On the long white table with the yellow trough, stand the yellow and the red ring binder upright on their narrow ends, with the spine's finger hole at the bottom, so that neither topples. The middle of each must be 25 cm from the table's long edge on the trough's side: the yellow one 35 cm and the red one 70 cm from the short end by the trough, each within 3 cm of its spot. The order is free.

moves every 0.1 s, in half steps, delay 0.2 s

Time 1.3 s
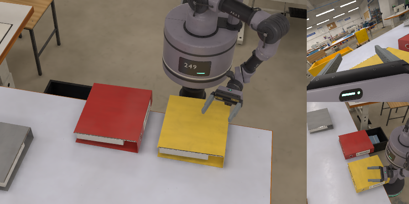C546 R575855575450507413415517550110e625773619

hold
R501500508498502498500
R502500520494508495500
R505502537488514495500
R507504553483520490500
R508504565479524488500
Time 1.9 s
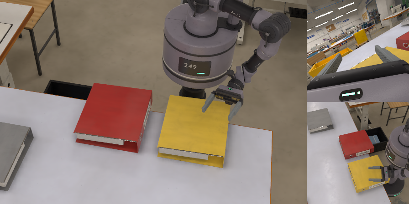C546 R575855578447505415417520553110e627774621

R508506569479526488500
R508508571479526486500
R508510573477528486500
R508512571479528486500
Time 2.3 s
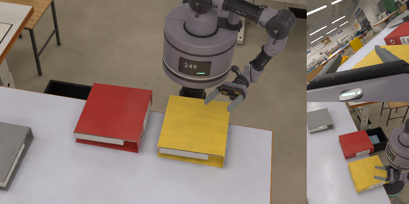C546 R577856594432498426431538562110e638780637

R508514567479526486500
R505512555483522488500
R502510540487516491500
R502508524493510493500
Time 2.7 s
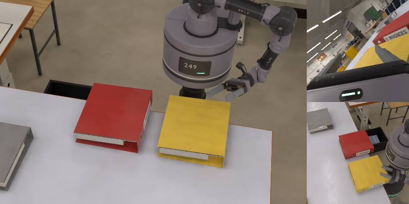C546 R579859608420494440447554565110e642783646

R501504510498506498500
R500500502
hold
hold
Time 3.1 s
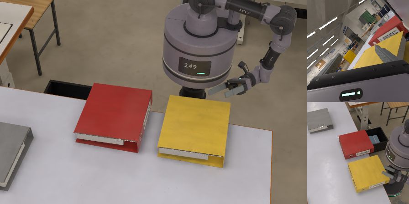C546 R579860612417494444452558566110e642784647

R499504506496502498500
R501508516492506495500
R503514532489512493500
R504524545483518488500
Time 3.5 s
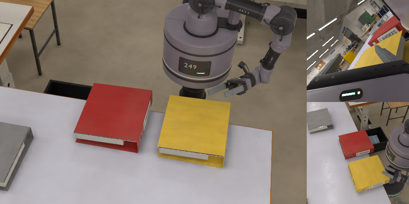C546 R579861613417494445453560565110e642784648

R502534550479520486500
R500542548477520484500
R496550542473518484500
R493560534472516481500
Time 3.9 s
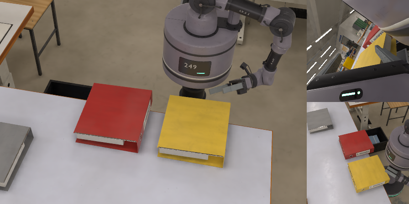C546 R580867622410495457467572561110e643789651

R490568525472512481500
R486570519472508481500
R481566510472504481500
R478558502472500481500
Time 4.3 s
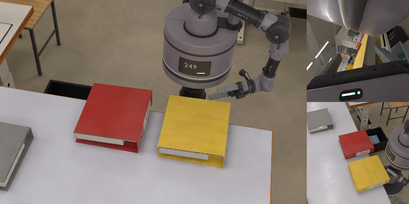C546 R579880629406498466482587546110e641800653

R472544494471492483500
R467528483473486484500
R466516477475482486500
R466508473479480488500
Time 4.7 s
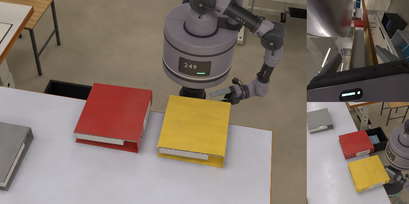C546 R572892628408502462494597522110e638811653

R468502471483480490500
R468500471485482493500
R472500475488484495500
R478498480490486495500
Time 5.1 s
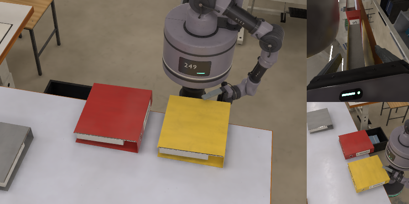C546 R565893623413502451498600507110e637812653

R485498485492488495500
R489498489496490498500
R493500493
R496500498500498500500
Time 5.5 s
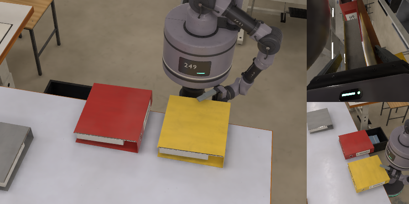C546 R561893619418501443502600500110e635814651

hold
hold
R502500500500500500460
R502500500500500500460
R500500500500500500460
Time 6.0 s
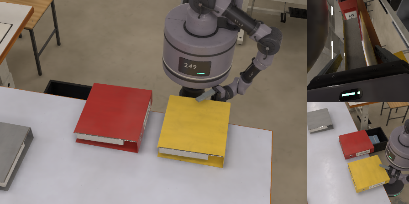C546 R560893618419501441502600500110e635815651

hold
hold
R500500500500500500460
R500498500500500500460
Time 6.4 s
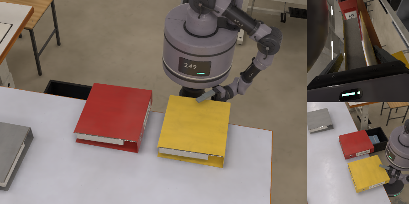C546 R560893618419501441502600500091e635815651

R500498500500500500490
R500496500498500500490
R502488496496500500490
R507478491490500501500
R514470481484500503500
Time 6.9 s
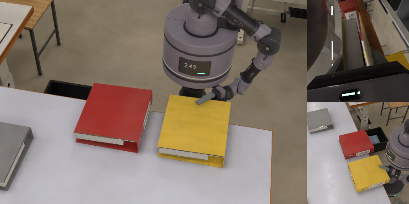C546 R560893618419501441502600500074e635815651

R519466470484498503500
R523460444486498503500
R525452418490496501500
R520448407498494500500
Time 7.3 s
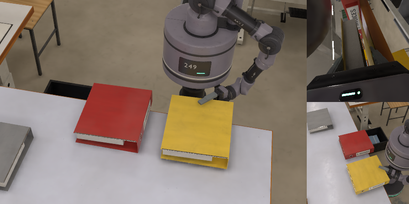C546 R564887612420500441502600497074e635808643

R514444409504490500500
R504438412506488503500
R495434415510488503500
R491432419514488501500
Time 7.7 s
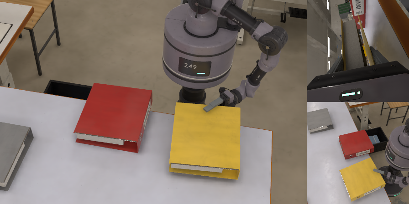C546 R567879594423507437503600506074e631796629

R487428421516486501500
R484424426516486501500
R482426430516484501500
R482428434514484503500
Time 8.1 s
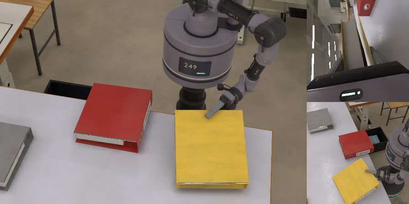C546 R565864573432524431502595531074e616765612

R480430436514484505500
R479434438516482505500
R481436440514482505500
R483438444512480505500
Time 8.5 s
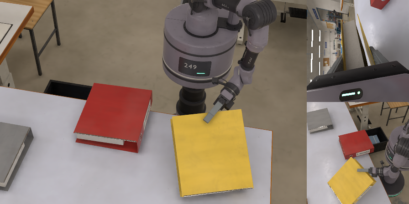C546 R560850559441539430493585553075e598741608

R483440446512478505500
R483444448514478505500
R485446448513478507500
R486450451511476509500
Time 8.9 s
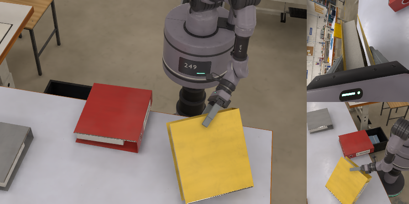C546 R557840548449550430481573566074e586728611

R488454453509476507500
R486456453511478509500
R488460455511478511500
R490464455511474511500
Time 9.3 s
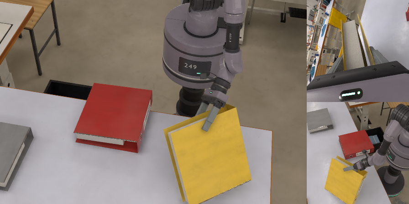C546 R553832537458560432463557573074e575718617

R490464455509474511500
R488466455507476511500
R490468455507474513500
R488472455507472515500
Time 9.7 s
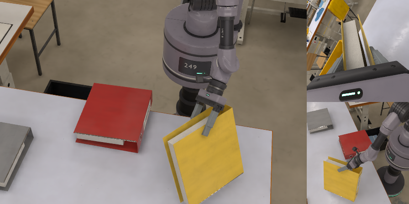C546 R550826527465567435443540572074e569715619

R488476455505474514500
R490482455505474514500
R490486455507472515500
R490492455505472514500
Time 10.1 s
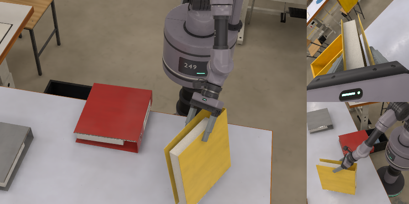C546 R547822518470570435424524561074e565716617

R488496455505474514500
R491504463507476515500
R495506469505478512500
R494498475499484510500
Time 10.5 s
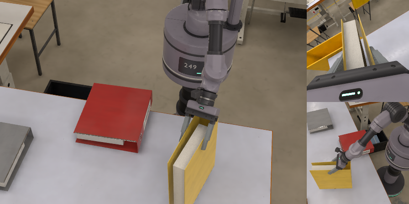C546 R544822508475572435411509544074e561721613

R495500488501490506500
R500500498502494502500
hold
hold
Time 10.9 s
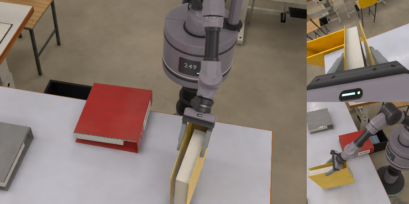C546 R543825502478572434405500532073e559726609

hold
R501496508
hold
R498496500502500500500
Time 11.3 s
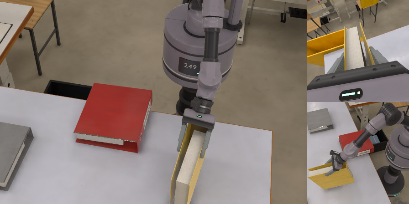C546 R543825501478571433405500531074e559726609

R495498492
R488500475
R484500458500500498500
R484502458500500498500
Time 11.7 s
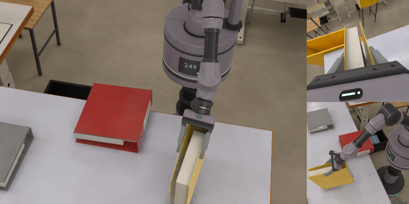C546 R542825500479572434405500531074e559727608

R485502465
R490504477500500500500
R495504490
R498502498500500500500
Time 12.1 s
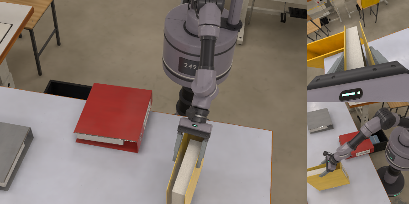C546 R539826491480572434405502531074e557734603

R500502504
R499502510500502502500
R502504518496500502500
R506506527496500504500
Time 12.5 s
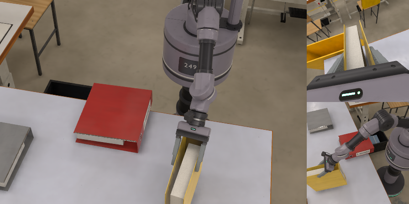C546 R538827488480571433405503531074e556737602

R509506533494502503500
R509508535494502503500
R511508535492500501500
R509510535490500503500
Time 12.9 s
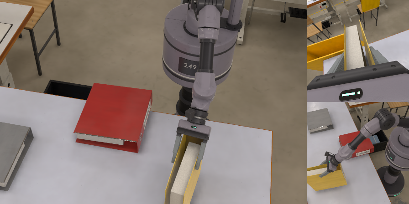C546 R539829493478566429405502531074e558733604

R509510533492500503500
R506508527494500503500
R502506518496500502500
R501508510
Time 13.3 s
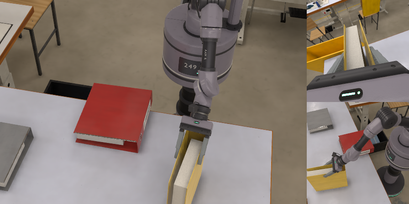C546 R541831499477560423405503531074e559731605

hold
hold
R500498500502500500500
hold
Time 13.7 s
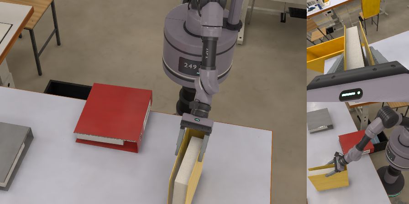C546 R542831501477559423405503531074e559730606

hold
hold
hold
R500496502
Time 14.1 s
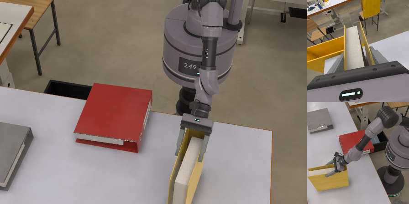C546 R542831501477559423405503530074e559730606

hold
hold
R500496502
hold
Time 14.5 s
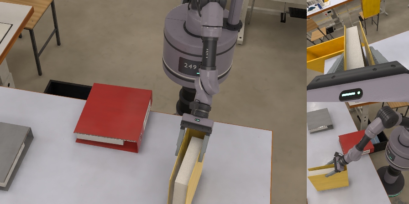C546 R542831501477559423405503531073e559730606

hold
hold
hold
R500500502500500500537
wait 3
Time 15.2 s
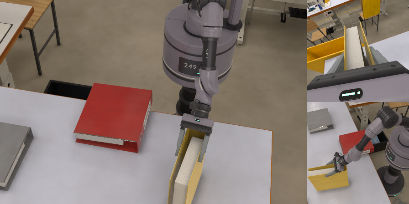C546 R542831500477559422405503531074e559730606

hold
hold
hold
hold
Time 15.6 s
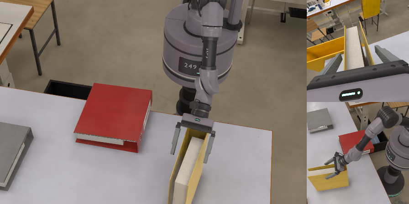C546 R542831501477559423405503531110e559730606

R500498502
R501488510
R504476518498500502500
R507452529
R511432535500500500500
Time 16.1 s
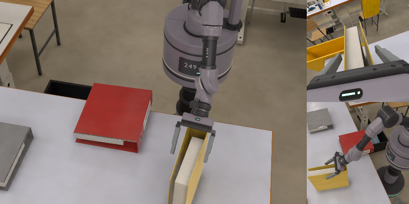C546 R542829502477559423405503531110e559729607

R509438531
R506456521
R503478508
R500494502
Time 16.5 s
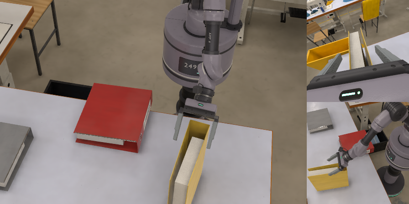C546 R544816509477558422405503530110e561717617

hold
hold
R493494515505502494500
R485490533511504489500
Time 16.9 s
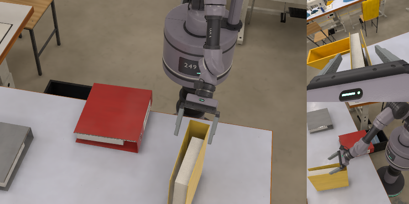C546 R544814510477558422405503530110e561716617

R477486556516506483500
R469488574520508478500
R462496587522506474500
R457506595523506472500
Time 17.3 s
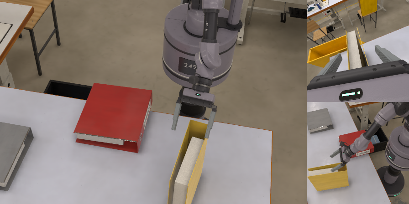C546 R541812517479565427406508534110e558711623

R455516598519504472500
R457526599515504471500
R457534599510504473500
R459536597508502475500
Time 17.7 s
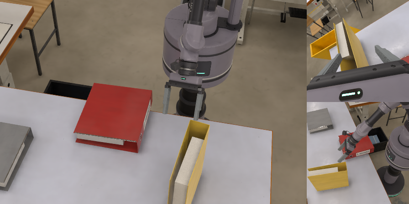C546 R532812539493579439411523540110e550703637

R461538595506502474500
R464540591504504476500
R464542591502504476500
R466542591500502478500
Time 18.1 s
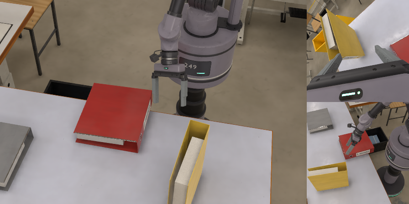C546 R523819559507581442418538543110e541702643

R466542589498504478500
R468544588498504480500
R470546590498504480500
R472546590496506480500
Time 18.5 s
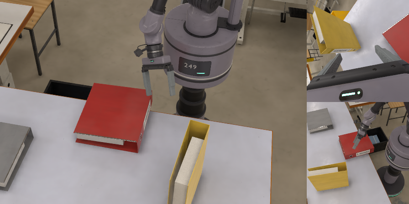C546 R516827576518578441426551545110e531704645

R472546588494506479500
R472546588494506481500
R474546588494506481500
R476548586494506481500
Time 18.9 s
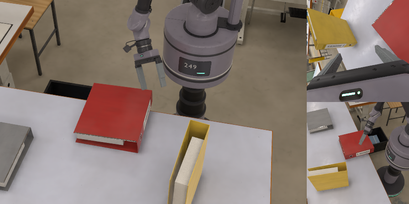C546 R509836596527572436437563544110e513712651

R476550586494506481500
R476552586493506483500
R476554584491506483500
R477556580491506483500
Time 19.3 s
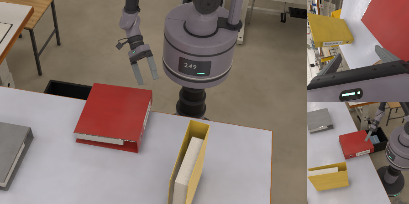C546 R503847615533563430449575543110e495725665

R477558576491506483500
R478558570491508483500
R483550553493506487500
R489536535495504492500
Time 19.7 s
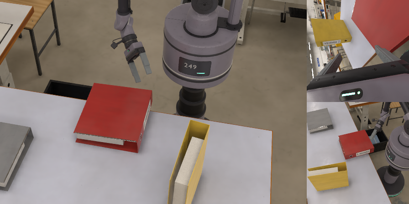C546 R497860634537551422463585538110e481749688

R494520518
hold
hold
hold
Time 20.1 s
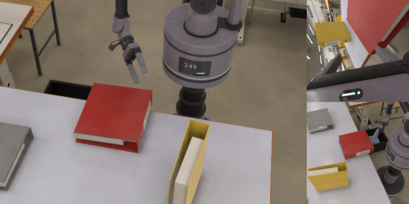C546 R495866641538545419469588535110e480756694

R493516509498502496500
R486536519495504493500
R477558528489506489500
R471576534485508485500
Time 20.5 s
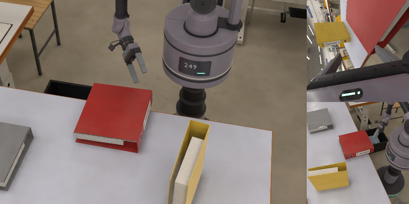C546 R495868642538545419470589535110e479758695

R466586525483512482500
R461584509481512482500
R459566488481510484500
R458546472481512486500
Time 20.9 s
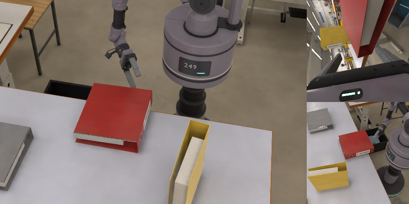C546 R487885648538529412484596525110e480793703

R460528458481512488500
R460514450481510490500
R464504451483510490500
R470500457485508493500
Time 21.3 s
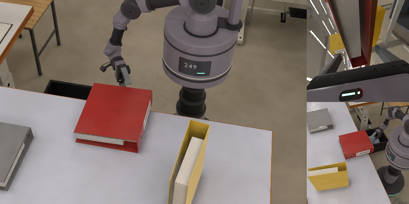C546 R480894643535513407495599512110e484811698

R477498468488506495500
R486498477492506497500
R493498487
hold
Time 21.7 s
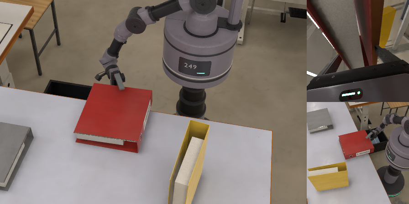C546 R473894633532501405501600501110e490824691

hold
hold
R498500500500500500460
R500500500500500500460
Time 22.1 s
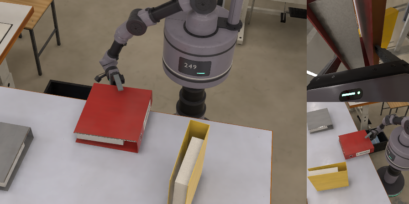C546 R473894632530500405502600500110e490824690

R500500498500500500460
R500500500500500500460
R500500500500500500460
R500498500500500500490
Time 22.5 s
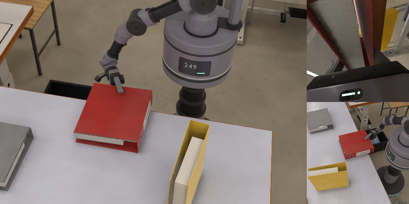C546 R472894632530500405502600500072e490824690

R496492500496500500490
R492480497492500501490
R485458491490502501500
R478436480488504501500
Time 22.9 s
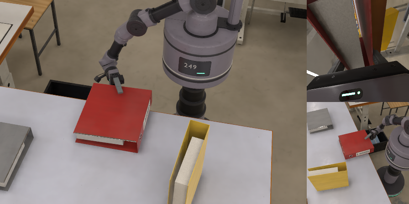C546 R472894632531499405502600500072e490825690

R471416463490506499500
R469412447502506498500
R467412437510508497500
R470412431511510493500
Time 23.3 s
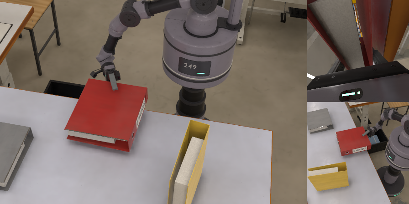C546 R466881626525503403502600503072e482811688

R474414427513512491500
R478420428517514491500
R482424430517514493500
R484428432515514491500
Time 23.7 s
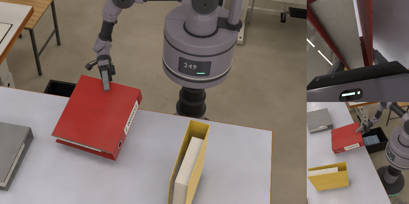C546 R459864609515527405512595529073e476770674

R488432433513514489500
R490434435513514491500
R492436437513516491500
R493438439513518491500
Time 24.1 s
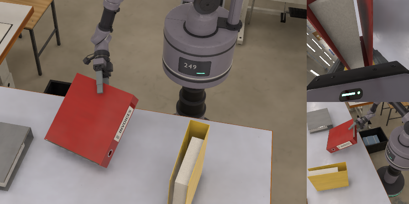C546 R456851594508548412526584548073e483746661

R493440439513518489500
R493442439513518489500
R495446439511520491500
R497450440509522491500
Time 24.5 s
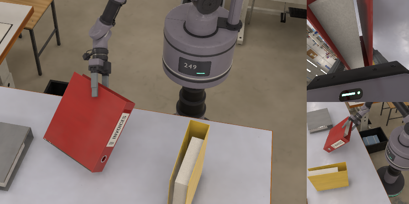C546 R454841582503563422542570558072e492733653

R497454442507524489500
R495458441507524489500
R495460439507526489500
R497462440505528488500
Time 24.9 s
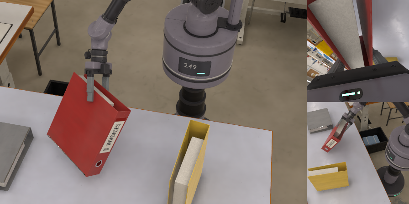C546 R454832569498574433561554558073e502725644

R498464438501530488500
R499468440501528490500
R499470440501528490500
R501474440501528488500
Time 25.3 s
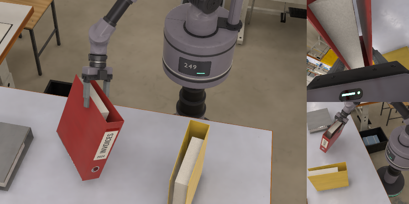C546 R454826555494583444581536545072e509725635

R501478438499530486500
R501480438499530488500
R505484440499530488500
R503488442497530488500
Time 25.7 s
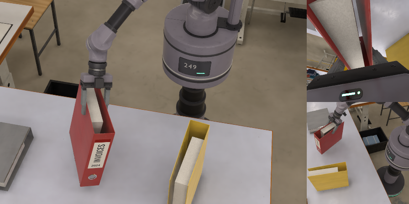C546 R454823542494587451594521525072e510730627

R505494442497530486500
R505500442497530488500
R503504446497530490500
R508506453497526488500
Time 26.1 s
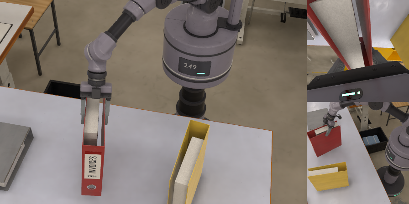C546 R455824531493588454599510504072e510738621

R503506464497520492500
R500502472496514498500
R505498484496508496500
hold
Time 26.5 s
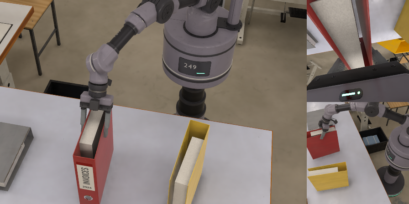C546 R456827521492589455599502485072e511749614

R498492500
hold
hold
R498502500498500502500
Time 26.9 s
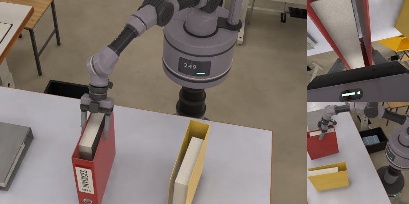C546 R457827520492589455598500482072e511752613

R496512498
R500520500500500502500
R500524502
R502520502
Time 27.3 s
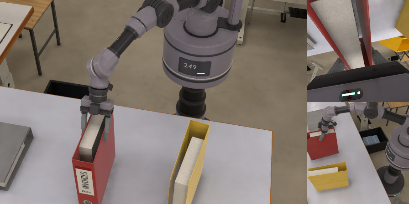C546 R456831519491589455598501482072e511753612

R502512502
R500502502500500502500
hold
hold
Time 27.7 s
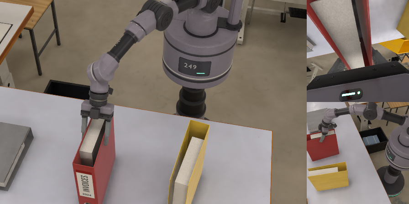C546 R456835520491589455598501482072e510756612

hold
R500492502500500500500
hold
hold
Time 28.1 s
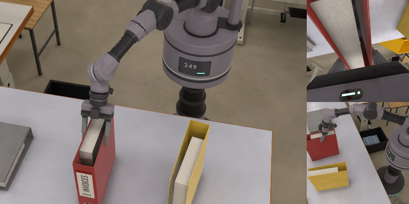C546 R457835520491589455598501482072e510756612

hold
R502492502
hold
hold
R500492502
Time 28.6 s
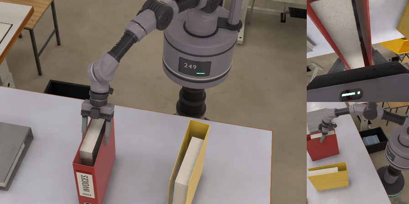C546 R457835520491589455598501482072e510755612

R500492502500500500538
R500498500
hold
hold
hold
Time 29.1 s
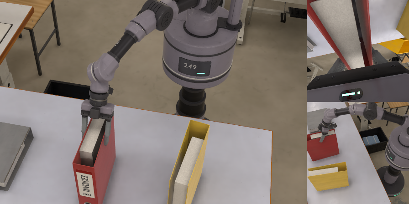C546 R457835520491589455598501482072e510756612

hold
hold
R500492504498500502500
R499476506
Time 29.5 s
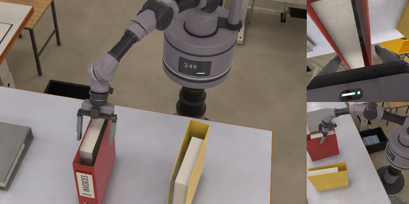C546 R457835520491589455598501482110e510756612

R503448512500500502500
R504422518
R506406525
R506402525
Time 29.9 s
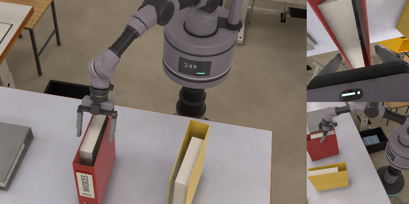C546 R457829521490588454598502482110e511749613

R504416520
R503440516
R501466510
hold
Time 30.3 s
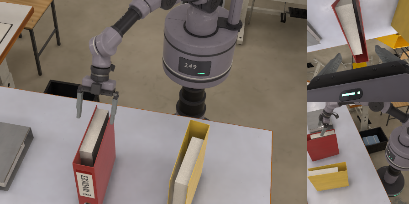C546 R458808526489588454598503482110e514736619

hold
hold
R500500500
hold
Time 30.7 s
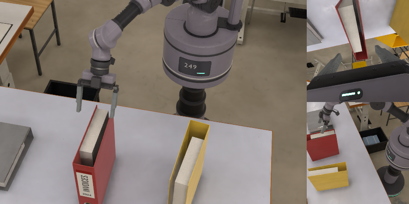C546 R458804527490588455598502482110e515734620

hold
hold
hold
hold
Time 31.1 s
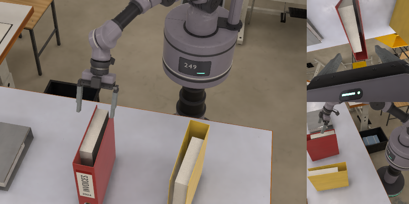C546 R458804527490589455598502482110e515734620

hold
hold
hold
hold
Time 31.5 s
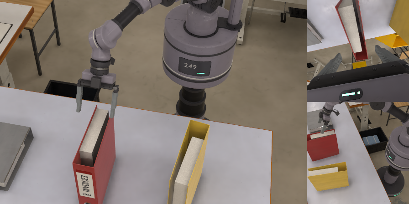C546 R458804527490589455598502482110e515734620

done
